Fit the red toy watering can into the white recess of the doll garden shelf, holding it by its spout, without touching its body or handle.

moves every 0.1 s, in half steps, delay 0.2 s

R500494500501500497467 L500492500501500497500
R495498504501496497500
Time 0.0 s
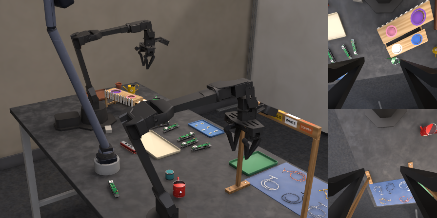C523 R559651521499600499462500593066 L479649743499600499462500593066

R486506508504490498500
R474516514505480498500
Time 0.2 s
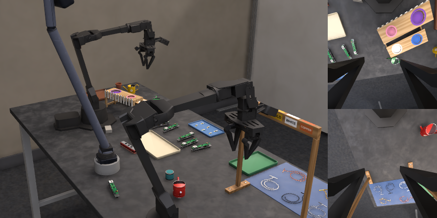C523 R559651521499600499462500593060 L479649743499600499462500593066

R464522518509472496500
R456530524511464495500
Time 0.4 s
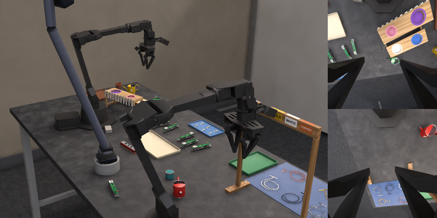C523 R558652522498600500460500592042 L479649743499600499462500593066

R450538529511458495500
R444544532511454495500
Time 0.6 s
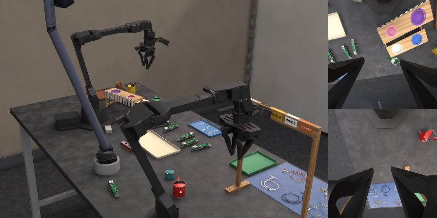C523 R555654523498600501452498588033 L479649743499600499462500593066

R443548535513452494500
R443550535513452494500
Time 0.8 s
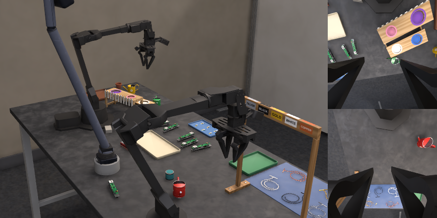C523 R551658525498600504442496582033 L479649743499600499462500593066

R443550535515452493500
R441550535515452493500
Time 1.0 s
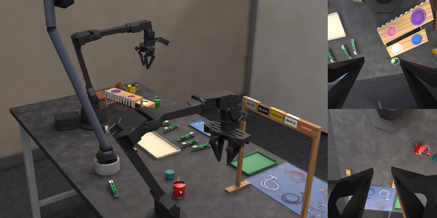C523 R546662528498600507432494573033 L479649743499600499462500593066

R441550535515452493500
R441550535514452492500
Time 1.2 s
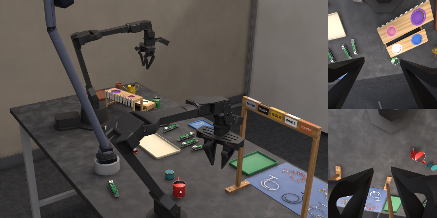C523 R542666530498600510422493562033 L479649743499600499462500593066

R441550535514452492500
R443548535513452490500
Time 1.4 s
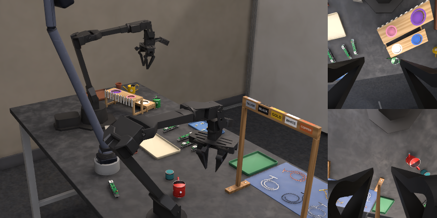C523 R537671533498599513414492551033 L479649743499600499462500593066

R443548535513452490500
R443548535513454490500
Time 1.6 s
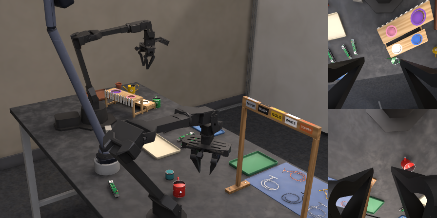C523 R532675536498599516408492539033 L479649743499600499462500593066

R443548535513454490500
R448546530513458490500
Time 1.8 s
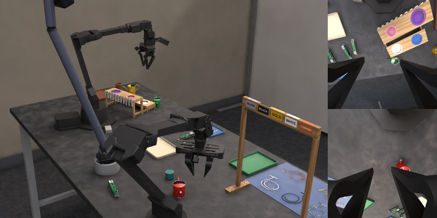C523 R527679538498598518404494526033 L479649743499600499462500593066

R454544525509460491500
R463538521507468492500
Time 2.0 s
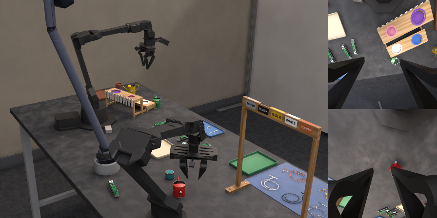C523 R523683541498598521401495513033 L479649743499600499462500593066

R473530517506474493500
R482522513505484496500
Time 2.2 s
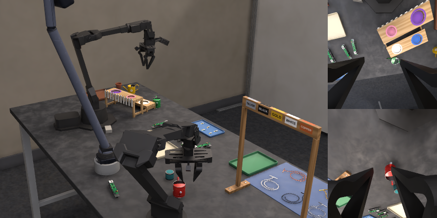C523 R519687543498597523400498502033 L479649743499600499462500593066

hold
R497504503502496499500
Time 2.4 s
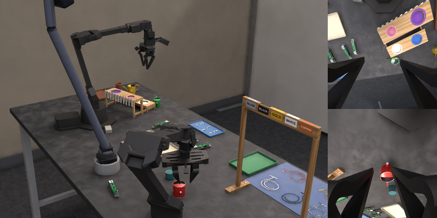C523 R517689544498597524400499495033 L479649743499600499462500593066

R499500503
R499500503500498500491
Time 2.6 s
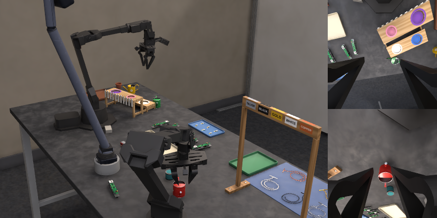C523 R516690544498597524400500493033 L479649743499600499462500593066

R497510508503502503500
R495526513505506506500
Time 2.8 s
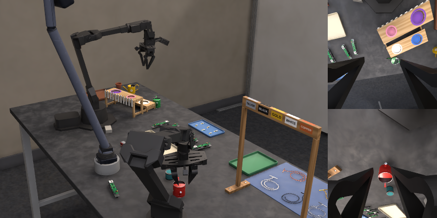C523 R516691544498597524400500492033 L479649743499600499462500593066

R492546521509508509500
R490564526509508511500
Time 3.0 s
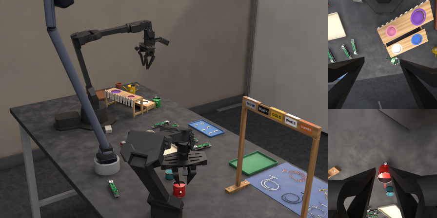C523 R516691544497597525400499493024 L479649743499600499462500593066

R490566526509508509500
R493560523
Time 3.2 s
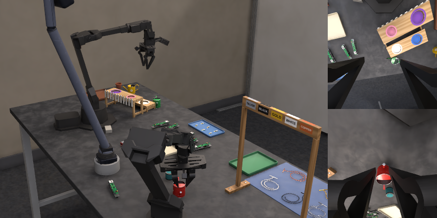C523 R515695546495596527400497495024 L479649743499600499462500593066

R496542515
hold
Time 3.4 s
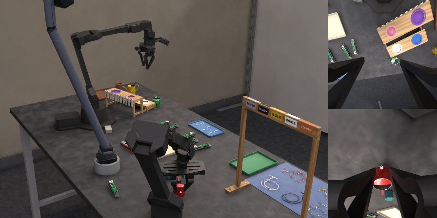C523 R514701548493596529400494497024 L479649743499600499462500593066

R498510505
hold
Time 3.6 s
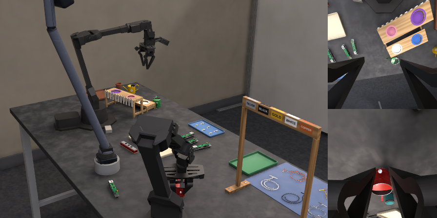C523 R514704549493595529400493497024 L479649743499600499462500593066

hold
R503496507502502499500
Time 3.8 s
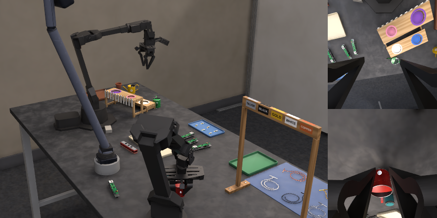C523 R514705549493595529400493498024 L479649743499600499462500593066

R511492515503502497476
R513490518505504496500
R513488518505502496500
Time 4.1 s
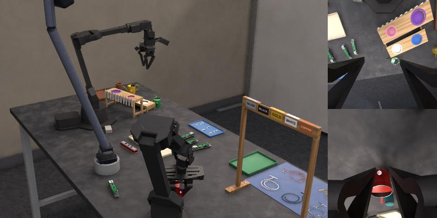C523 R514705549493595529400493498024 L479649743499600499462500593066

hold
hold
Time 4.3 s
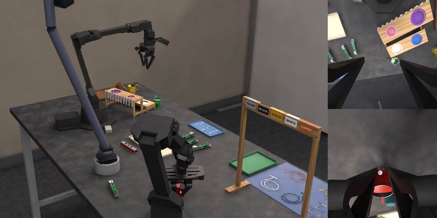C523 R514705550494595529400494499014 L479649743499600499462500593066

hold
R505492511
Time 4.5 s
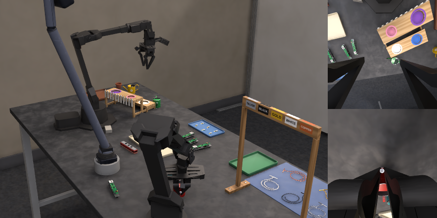C523 R515705550494595530400495499005 L479649743499600499462500593066

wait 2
R505480511
R504464509505500498500
R503440512505502498500
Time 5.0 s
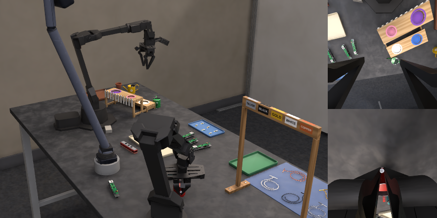C523 R515705550495595530400495499005 L479649743499600499462500593066

R504418518505504498500
R504412538502512499500
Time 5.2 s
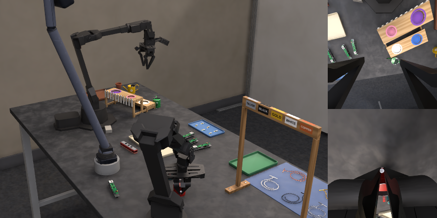C523 R515704550494595529400495499005 L479649743499600499462500593066

R504416562498524501500
R505432588498534501500
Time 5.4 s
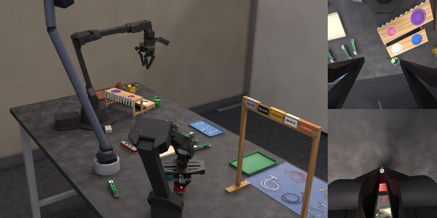C523 R515699551495595530400495501005 L479649743499600499462500593066

R507452607498540501500
R508470619499542498500
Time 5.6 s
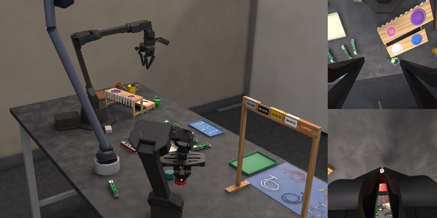C523 R515692554496595530400494507005 L479649743499600499462500593066

R510482623499544498500
R508486624501546497500
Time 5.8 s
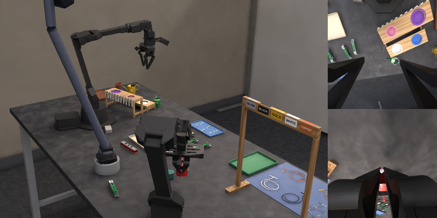C523 R516689561499596528402493519005 L479649743499600499462500593066

R508488624501546497500
R507488622501546497500
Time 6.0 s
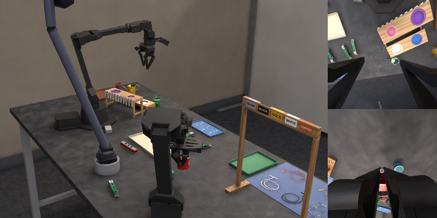C523 R516688570502596527406493532005 L479649743499600499462500593066

R507488622503544497500
R507488622503544497500
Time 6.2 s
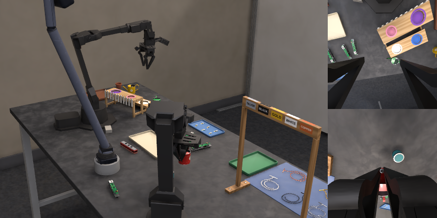C523 R517688580506596526411494546005 L479649743499600499462500593066

R507488622505546498500
R506492620505546498500
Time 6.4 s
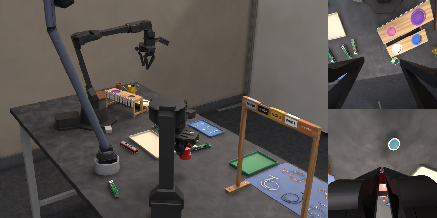C523 R517688589510597524418494558005 L479649743499600499462500593066

R505500618507544497500
R504514606507538497500
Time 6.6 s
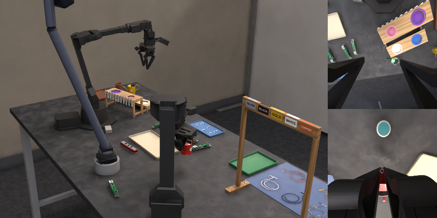C523 R517688598513597522427494568005 L479649743499600499462500593066

R503534589509532496500
R503546560507522497500
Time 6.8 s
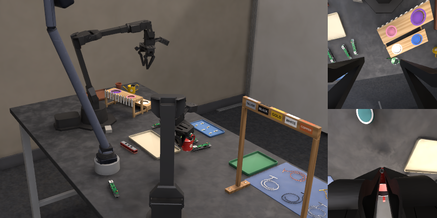C523 R518688607517596521437494578005 L479649743499600499462500593066

R501552532503512497500
R500538515
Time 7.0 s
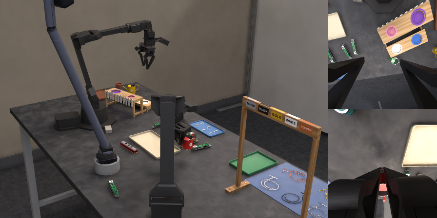C523 R518691614520596520446493584005 L479649743499600499462500593066

hold
hold
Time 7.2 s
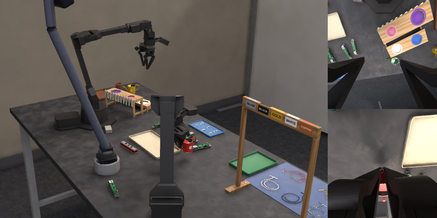C523 R518697616521596519450494586005 L479649743499600499462500593066

hold
hold
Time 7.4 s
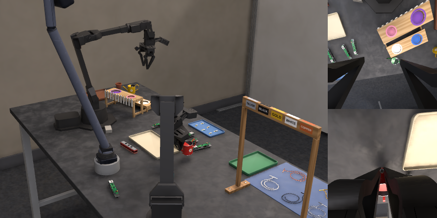C523 R518700617522596519450494587005 L479649743499600499462500593066

R501498506501500502500
R502502510498500505500
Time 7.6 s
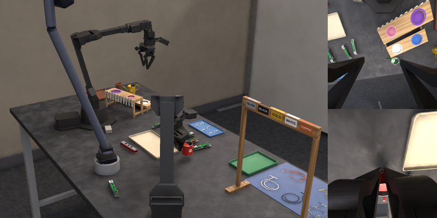C523 R518700617522596519450494587005 L479649743499600499462500593066

R503508512497500508500
R506510513497500508500
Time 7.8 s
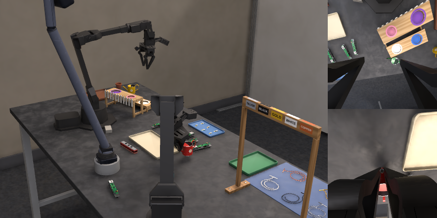C523 R518701617521596519450494587005 L479649743499600499462500593066

R506516508498502505500
R503518503497502503500
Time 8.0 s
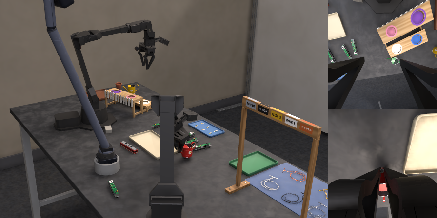C523 R518702617519597517450495586005 L479649743499600499462500593066

R502512504
R502502505503500501500
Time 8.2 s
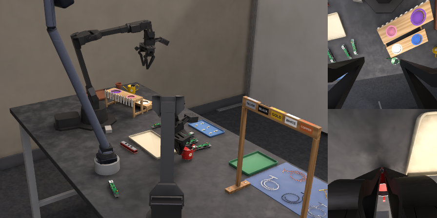C523 R518705617518597515450496587005 L479649743499600499462500593066

R502498505
hold
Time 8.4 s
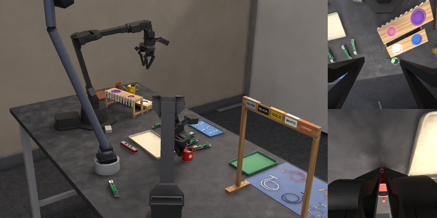C523 R518706617517597514451496587005 L479649743499600499462500593066

R502498504503500501519 L501492497501500497467
L503498483
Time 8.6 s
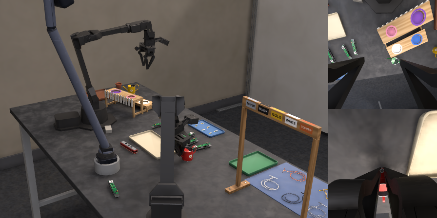C523 R518706617517597515451496587005 L479649743499600499462500593066

L508504464502498495500
L513512437504498494500
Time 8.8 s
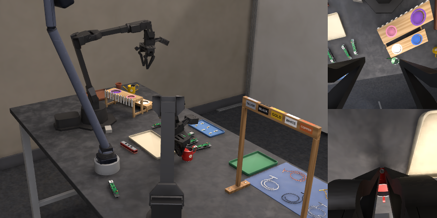C523 R518706617517597515451496587012 L479649743499600499462500593059

L519516417505498491500
L525526396
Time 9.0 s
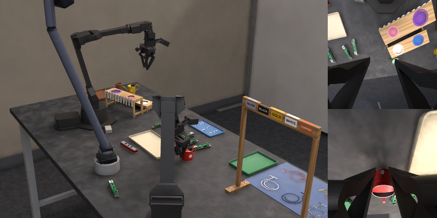C523 R518706617517597515451495587024 L480651740499600499461500592041

R502488504 L533534384506498493500
R498462505504500500500 L535538374506498493500
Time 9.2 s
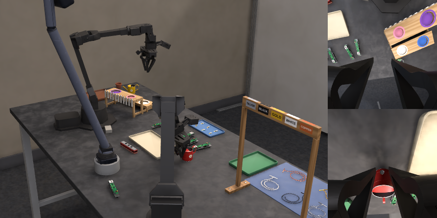C523 R518706617517597515451495587024 L482653733500600500460499592033

R494430507506500499500 L537538369505498491500
R501400506508500499500 L541536367504498489500
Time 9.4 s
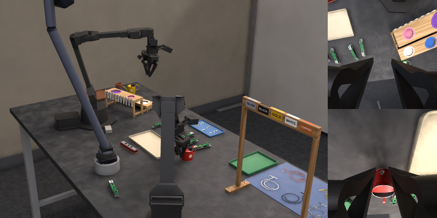C523 R518706617517597515451495587024 L484656724501600502458499591033

R513376509 L544530366503498488500
R544376509 L544530366503498488500
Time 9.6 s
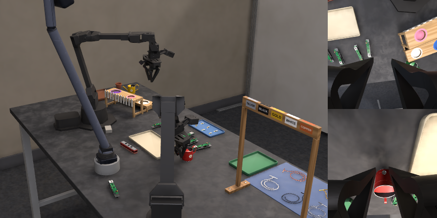C523 R518705616517598513451497587024 L487659713503600503457498590033

R581390509 L544530366503498488500
R614416510508502499500 L544528364503498488500
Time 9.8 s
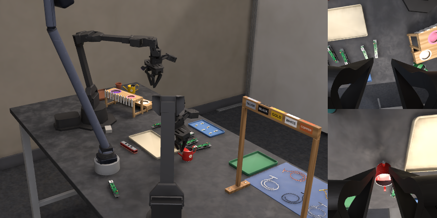C523 R519697616517598514450497587024 L490663703505600504456498590033

R635440511506504499500 L542528365503498488500
R637454512 L541528363503498488500
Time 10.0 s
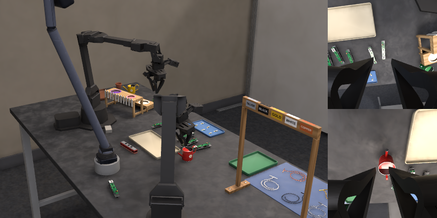C523 R524692617517598514449497586024 L494666692507600505454498589033

R638466514 L539528364503498488500
R636470513504502498500 L539528364501498488500
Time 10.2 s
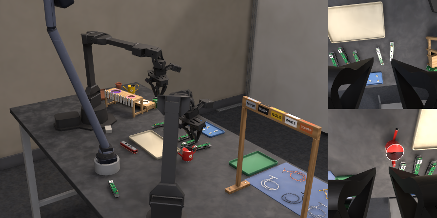C523 R535687617517597515450496586024 L497669681509599507453498588033

R633470512 L541528363501498488500
R626470511 L540528365502496490500
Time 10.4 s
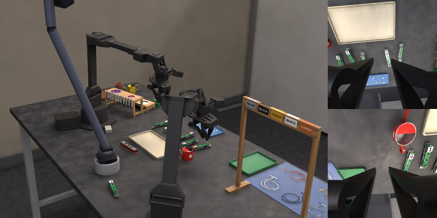C523 R546686618517597515450496586024 L499672671511599508452498588033

R615470511 L538528366502496490500
R597472511 L535526365502496490500
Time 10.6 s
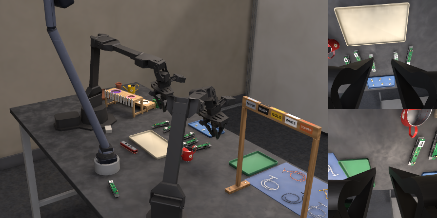C523 R557685618517597515450496587024 L502675660513599509451498587033

R577474511 L535526363502496490500
R550476508 L535524365502496490500
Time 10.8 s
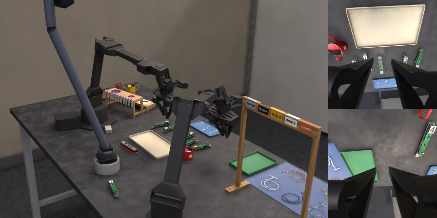C523 R566684619517597514450496587024 L505679650514598511449498586033

R526480508 L533524371502496490500
L530518383502498490500
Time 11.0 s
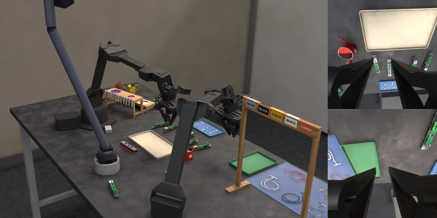C523 R572684619517597514451496587024 L508682639516598512448498585033

L528514397500498491500
L524506417500498491500
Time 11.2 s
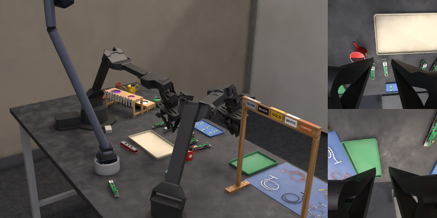C523 R574683619517597514451496587024 L510685629518598513447498585033

L519500436
L514494458
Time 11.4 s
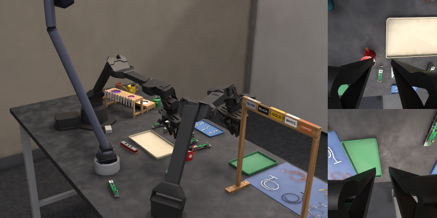C523 R574683619517597514451496587024 L512688621519597514447498585033

L510488478498498495500
hold
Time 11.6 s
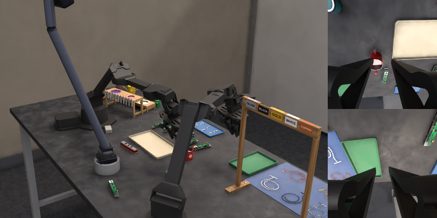C523 R574683619517597514451496587024 L514689616520597515446498584033

hold
L507488497494498492491
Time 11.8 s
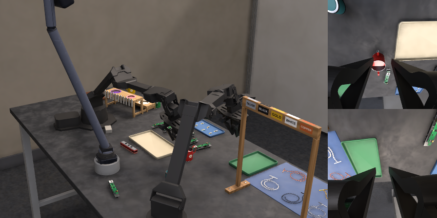C523 R574683619517597514451496587024 L514690615520597515446498584033

L513498499491496489500
L517512499487494486500
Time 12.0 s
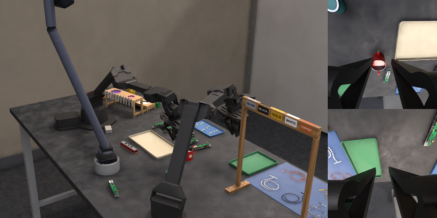C523 R574683619517597514451496587024 L514689615521597515446498584033

L522512499484494483500
L527518501484494485500
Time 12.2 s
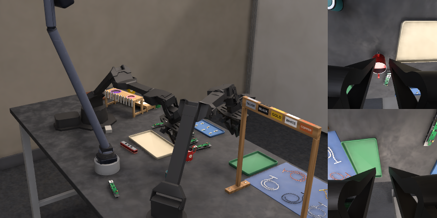C523 R574683619517597514451496587024 L515694615521596515445499583024

L526528504
L524522504
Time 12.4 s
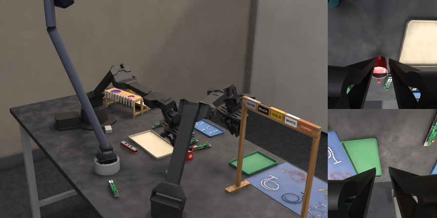C523 R574683619517597514451496587024 L516698615524596513443503582024

L520512504495498494500
L514502502
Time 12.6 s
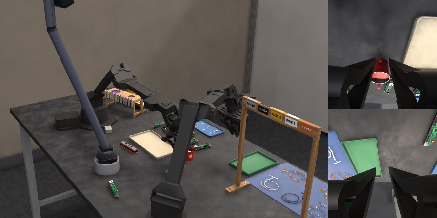C523 R574683619517597514451496587024 L517703615525596511443506582024

hold
hold
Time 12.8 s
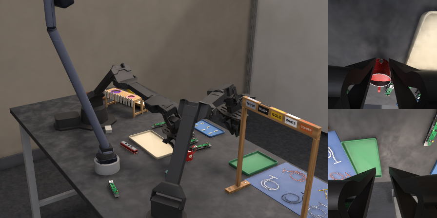C523 R574683620517597514451496587024 L518704616527596510443507582024

hold
L507490501498498496476
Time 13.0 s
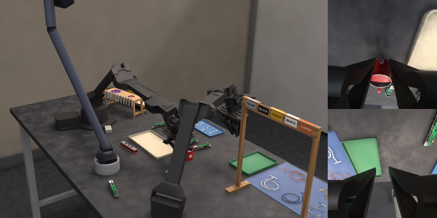C523 R574683620517597514451496587024 L519705616527596510443507581024

hold
hold
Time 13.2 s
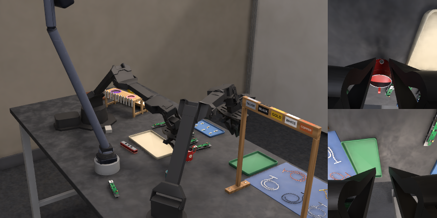C523 R574683620517597514451496587024 L519705616527596510443507581024

hold
hold
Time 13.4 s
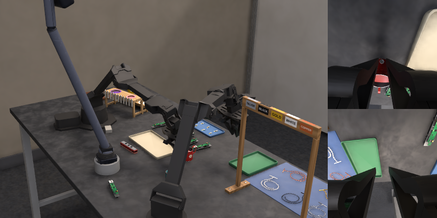C523 R574683620517597514451496587024 L519705616527596510442508581009

hold
hold
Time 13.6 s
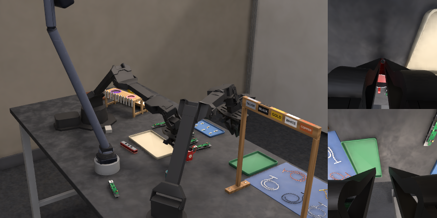C523 R574683620517597514451496587024 L519705616527596510442508581004

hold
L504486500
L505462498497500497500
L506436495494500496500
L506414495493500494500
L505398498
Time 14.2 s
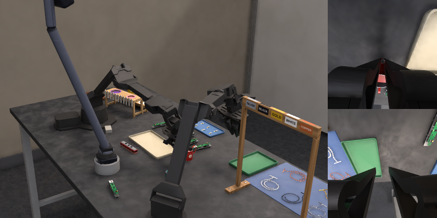C523 R574683620517597514451496587024 L519705616527596511442507581004

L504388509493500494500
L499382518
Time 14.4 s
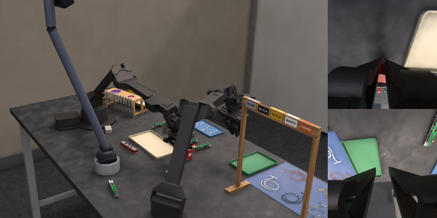C523 R574683620517597514451496587024 L518702616526596511442506581005

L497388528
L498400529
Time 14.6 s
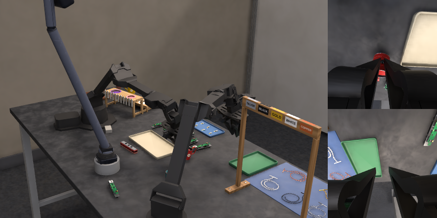C523 R574683620517597514451496587024 L518698617526596512442506582006

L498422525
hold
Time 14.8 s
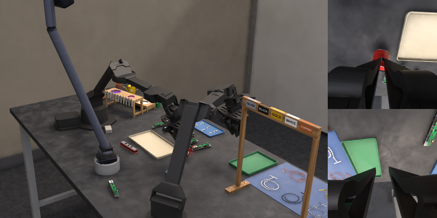C523 R574683620517597514451496587024 L517692619526596511443506582005

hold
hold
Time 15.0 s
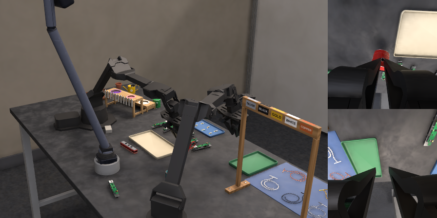C523 R574683620517597514451496587024 L517689621526596511442507581005

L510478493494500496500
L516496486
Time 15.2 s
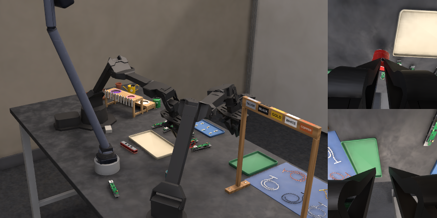C523 R574683620517597514451496587024 L517689621526596511442506581005

L521510479
L523526478
L510532478498500496500
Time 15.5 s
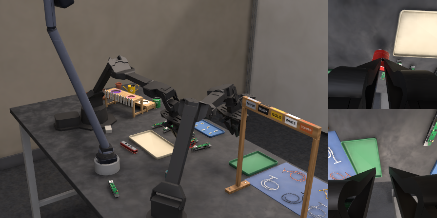C523 R574683620517597514451496587024 L517688621526596510442507581005

L495534480499500498500
L485530481
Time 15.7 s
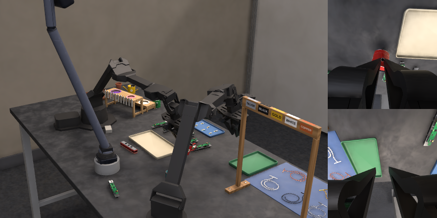C523 R574683620517597514451496587024 L519692619526596510442507581005

L477526479
L482524484
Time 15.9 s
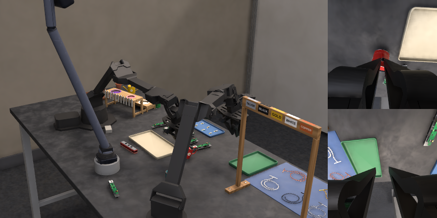C523 R574683620517597514451496587024 L519695618526596511442507581005

L489518490
L495510494
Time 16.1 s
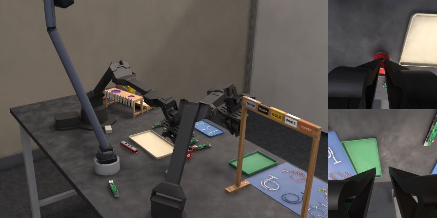C523 R574683620517597514451496587024 L517698616526596510443507582005

L498502496
hold
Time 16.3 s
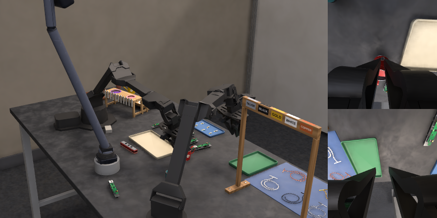C523 R574683620517597514451496587024 L515700615526596510442507582005

hold
L504494500499498498517
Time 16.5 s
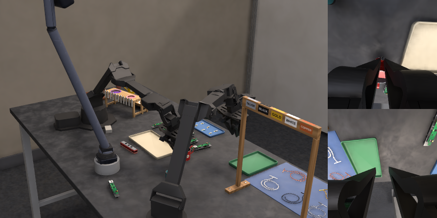C523 R574683620517597514451496587024 L515702615526596510443507582005

hold
hold
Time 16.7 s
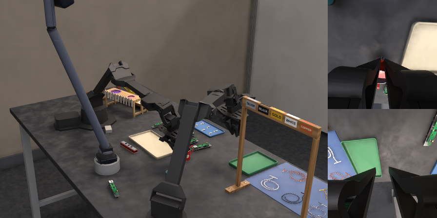C523 R574683620517597514451496587024 L515702615526596510443507582005

L504488500498500496500
L504486500
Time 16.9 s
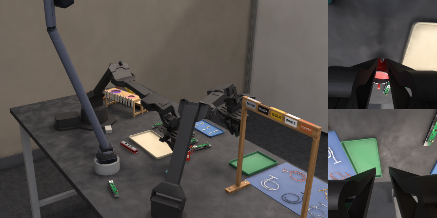C523 R574683620517597514451496587024 L515702615526596511442506581019

L509482500496502495500
L512476501493504494500
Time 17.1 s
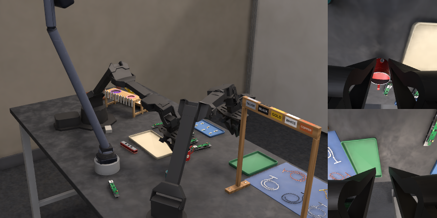C523 R574683620517597514451496587024 L515703615526596511442506581022

L514478502491508495500
L514478502491508495500
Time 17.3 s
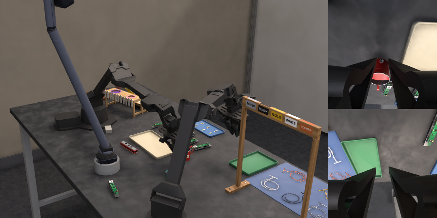C523 R574683620517597514451496587024 L515703615526596511442506582022

hold
L512460497
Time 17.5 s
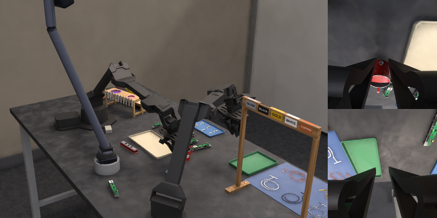C523 R574683620517597514451496587024 L515705616526596511444506583022

hold
hold
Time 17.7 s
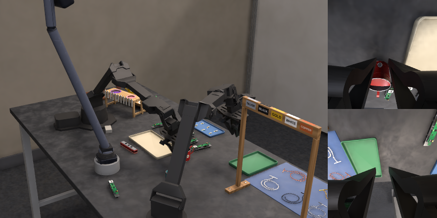C523 R574683620517597514451496587024 L515707616526596510446506584022

L508454494493500494478
hold
hold
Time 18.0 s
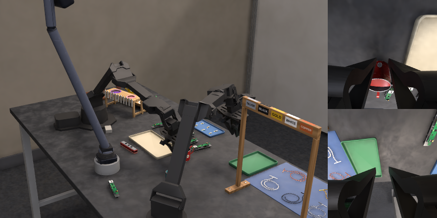C523 R574683620517597514451496587024 L516707616526596510446506584022

hold
hold
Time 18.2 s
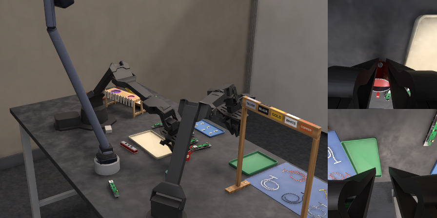C523 R574683620517597514451496587024 L516707616526596510446506584008

hold
hold
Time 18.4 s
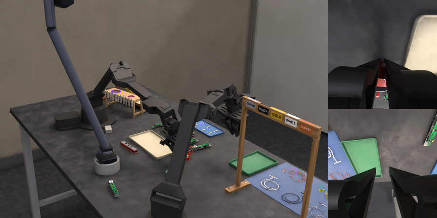C523 R574683620517597514451496587024 L515707617526596510446506584005

hold
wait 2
L509446491490500493500
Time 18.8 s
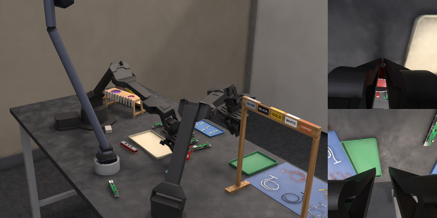C523 R574683620517597514451496587024 L515707617526596510446506584004

L510430489
L511410491
L510390493
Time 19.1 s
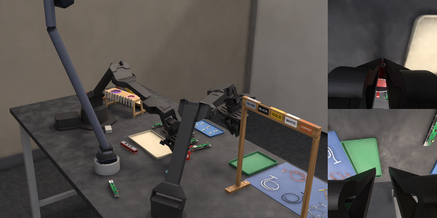C523 R574683620517597514451496587024 L515707617525596510446506584004

L507378501
L502378514492500493500
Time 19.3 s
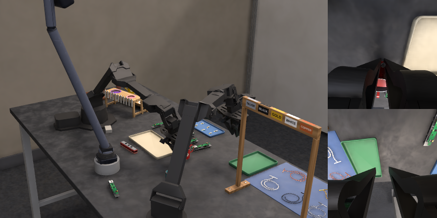C523 R574683620517597514451496587024 L516704616525596510446506584004

L497382523493498494500
L498392529
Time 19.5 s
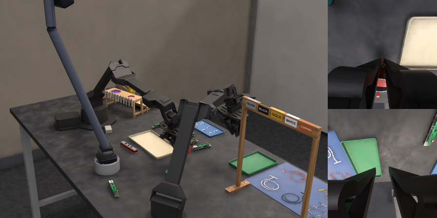C523 R574683620517597514451496587024 L515698617525596509446506584004

L497412528
hold
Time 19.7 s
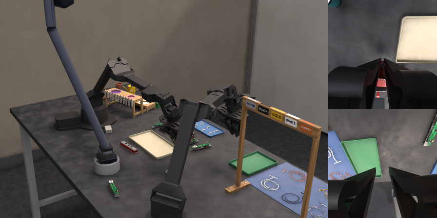C523 R574683620517597514451496587024 L515692618526596509446506584004

hold
hold
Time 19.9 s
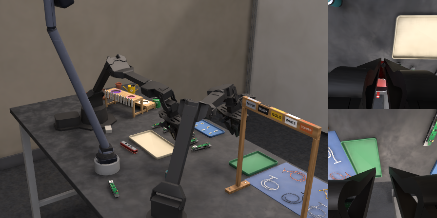C523 R574683620517597514451496587024 L514688620525596509446506584004

hold
L498460519496504495500
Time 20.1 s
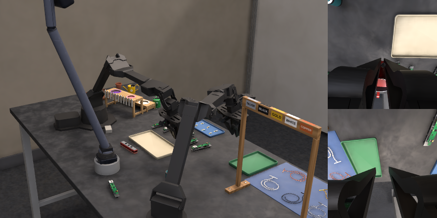C523 R574683620517597514451496587024 L514688621525596509446506584004

L493460538495508498500
L490458566494514496500
L490454588492518497500
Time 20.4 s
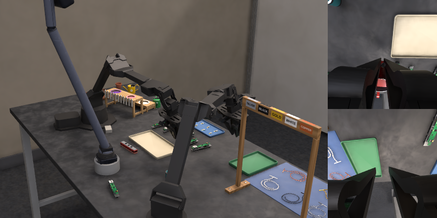C523 R574683620517597514451496587024 L514688622525596510446505584004

L484454610492522497500
L477454623492526497500
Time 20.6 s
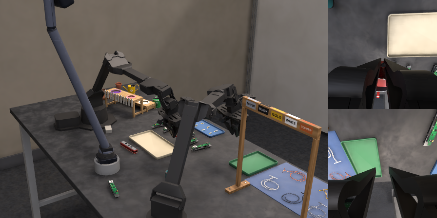C523 R574683620517597514451496587024 L512688625524597509449504586004

L470458632492528497500
L465462637494528496500
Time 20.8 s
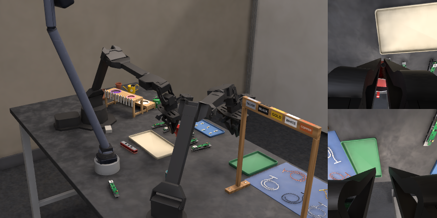C523 R574683620517597514451496587024 L511687634524597507455504589004

L466466638494528496500
L467468640494528496500
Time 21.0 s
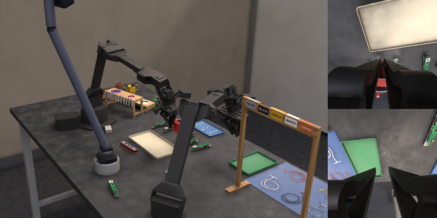C523 R574683620517597514451496587024 L509685644524597505463504593004

L470468641494530496500
L472468640496528495500
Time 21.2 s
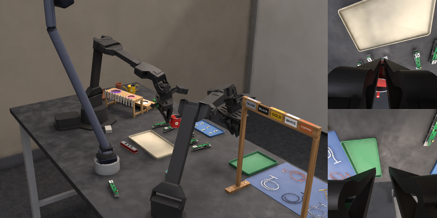C523 R574683620517597514451496587024 L505684655523597502471505596004

L473468640496528495500
L475470639496528495500
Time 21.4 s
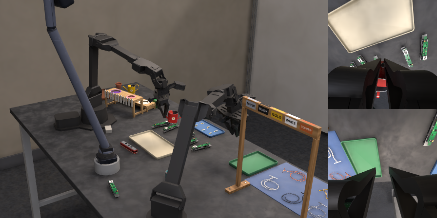C523 R574683620517597514451496587024 L503683667523597500480505598004

L476470641497528497500
L479472642497526497500
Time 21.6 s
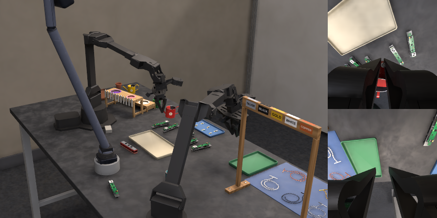C523 R574683620517597514451496587024 L500682678523597498489505599004

L478472640497526497500
L477474638497528497500
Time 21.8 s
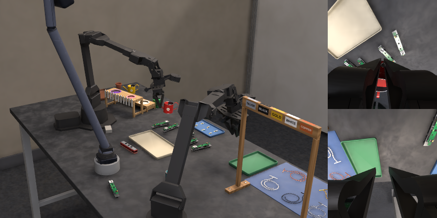C523 R574683620517597514451496587024 L498681689522597495499505600004

L474476637497528497500
L469480635496528495500
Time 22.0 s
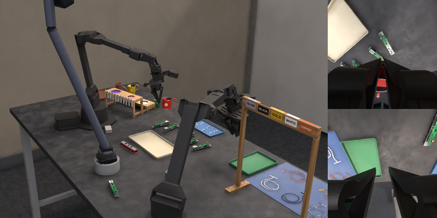C523 R574683620517597514451496587024 L497679701521597493508505600004

L459484633496526495500
L451490630498526495500
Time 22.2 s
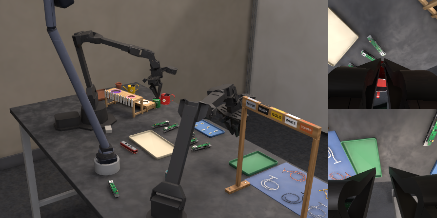C523 R574683620517597514451496587024 L495678712520597491518506598004

L443500625496528495500
L437508623497528497500
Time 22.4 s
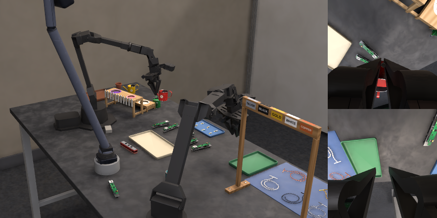C523 R574683620517597514451496587024 L492678723520597488527506596004

L434508625496528495500
L434510625498526495500
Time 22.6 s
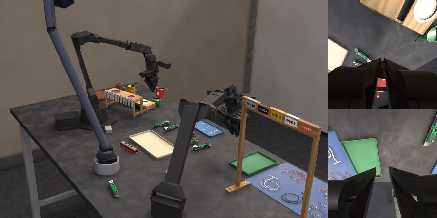C523 R574683620517597514451496587024 L488678734519597486535507593004

L433518618498526495500
L438528610498522495500
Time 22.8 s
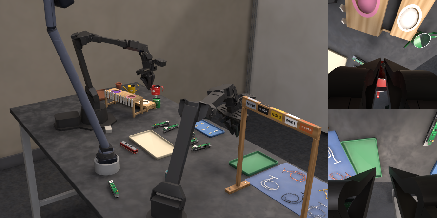C523 R574684620517597514451496587024 L482679744518597484544507590004

L449548585498518496500
L461560559498512496500
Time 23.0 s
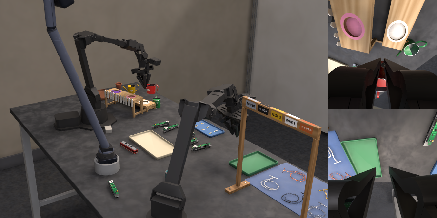C523 R574684620517597514451496587024 L476681754518597481551507585004

L480562533
L491554515499502498500
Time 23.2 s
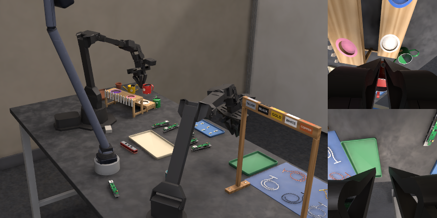C523 R574684620517597514451496587024 L471685761517596479557508582004

L498534505
L501516502
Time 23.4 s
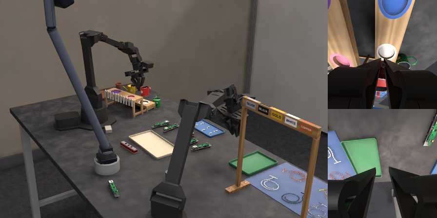C523 R574684620517597514451496587024 L468690765517596479559507580004

hold
hold
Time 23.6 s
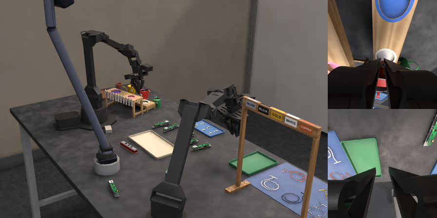C523 R574684620517597514451496587024 L468694765517596478560508580004

L501502506504500498500
L500508511509500500500
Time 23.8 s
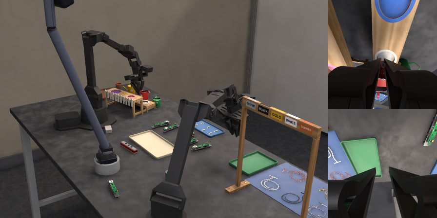C523 R574684620517597514451496587024 L468695765517596478560508580004

L500512513513500500500
L500514513515500500500
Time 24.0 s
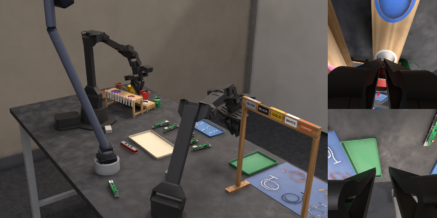C523 R574684620517597514451496587024 L468695765517596478560508580004

L500516511513502499500
L501516508511502500500
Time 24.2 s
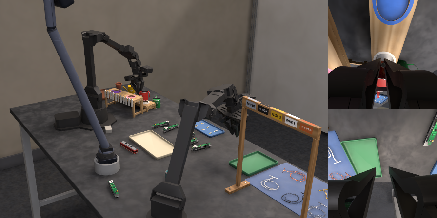C523 R574684620517597514451496587024 L467696766517597481559506580004

hold
L503506503
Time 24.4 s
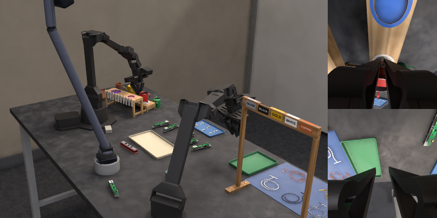C523 R574684620517597514451496587024 L467697767516597484560503580004

hold
hold
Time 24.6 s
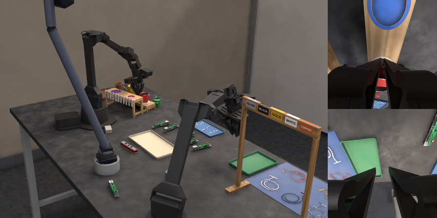C523 R574684620517597514451496587024 L467699768516598486560501580004

L503500501501498497500
L503500503
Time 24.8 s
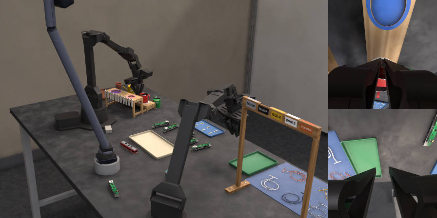C523 R574684620517597514451496587024 L467699768516598487560501580004

L503504503
L502508504
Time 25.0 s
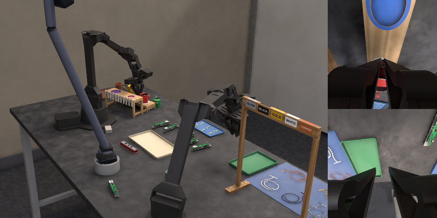C523 R574684620517597514451496587024 L467699768516598487560501580004

L501510502
L501512502
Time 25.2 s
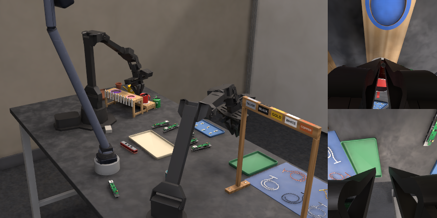C523 R574684620517597514451496587024 L467700768517598487560501580004

hold
hold
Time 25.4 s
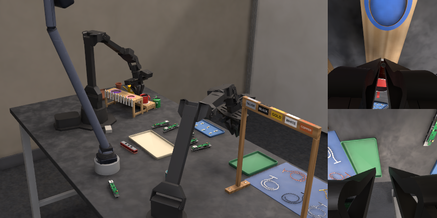C523 R574684620517597514451496587024 L467701768517598487560501580004

hold
L501500502501500497519
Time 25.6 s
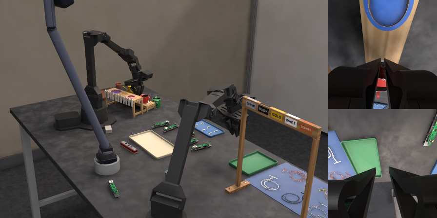C523 R574684620517597514451496587024 L467701768517598487560501580004

hold
hold
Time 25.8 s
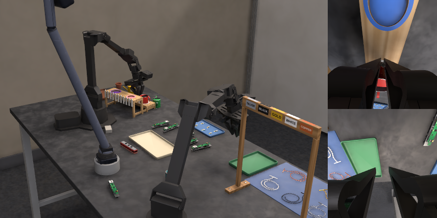C523 R574684620517597514451496587024 L467701768517598487560500580004

L501498502499498498500
hold
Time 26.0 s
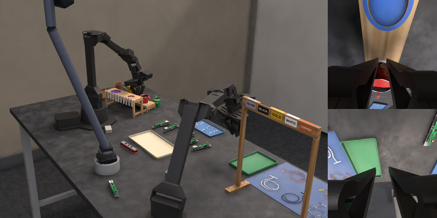C523 R574684620517597514451496587024 L467702768517598487560500580019

hold
L502494504
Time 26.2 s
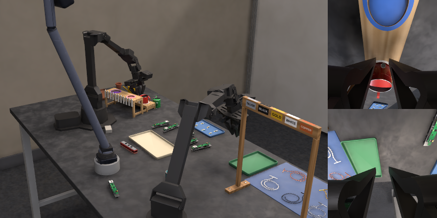C523 R574684620517597514451496587024 L467702768517598487560500580023

L501474508504500498500
L502450514507500497500
L500428520
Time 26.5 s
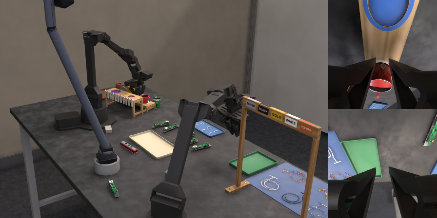C523 R574684620517597514451496587024 L467702768517598487560500580023

L499414522
L498408519
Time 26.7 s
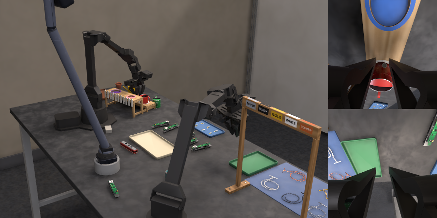C523 R574684620517597514451496587024 L467701768517598486560501580023

L498408514
L499412512
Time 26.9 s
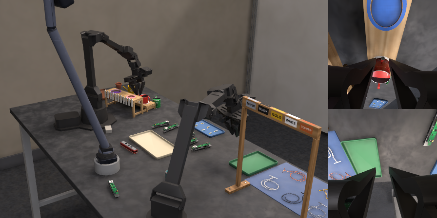C523 R574684620517597514451496587024 L467695769517598488560500580023

L500422509
L500442509
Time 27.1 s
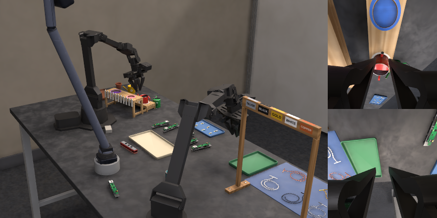C523 R574684620517597514451496587024 L466689770517598488560500580023

L501460508
hold
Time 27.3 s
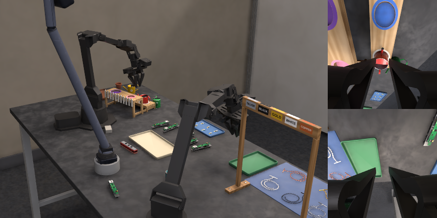C523 R574684620517597514451496587024 L466684770517598488560500580023

hold
hold
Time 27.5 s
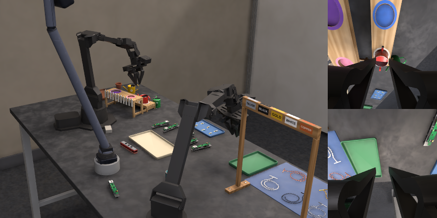C523 R574684620517597514451496587024 L466682770517598488560500580023

hold
hold
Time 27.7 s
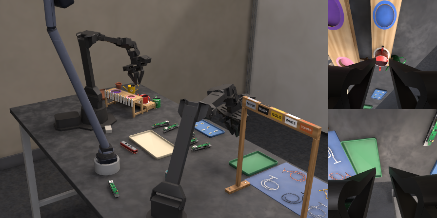C523 R574684620517597514451496587024 L466682770517598488560500580023

hold
hold
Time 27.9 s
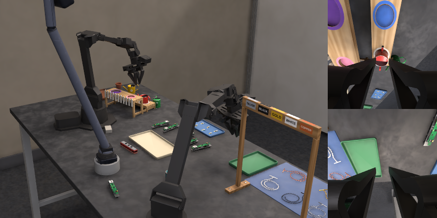C523 R574684620517597514451496587024 L466682770517598488560500580023

hold
hold
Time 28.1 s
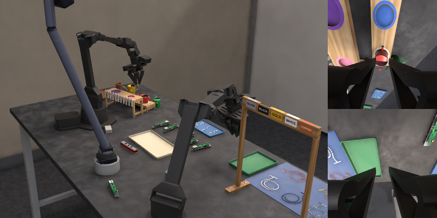C523 R574684620517597514451496587024 L466681770517598488560500580023

hold
hold
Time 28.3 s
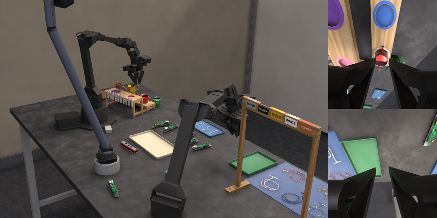C523 R574684620517597514451496587024 L466681770517598488560500580023

hold
hold
hold
hold
hold
hold
hold
hold
hold
hold
hold
hold
hold
hold
hold
hold
hold
hold
hold
hold
hold
hold
hold
hold
hold
hold
hold
hold
hold
hold
hold
hold
hold
hold
hold
hold
hold
hold
hold
hold
hold
hold
hold
hold
hold
hold
hold
R502480504
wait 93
done
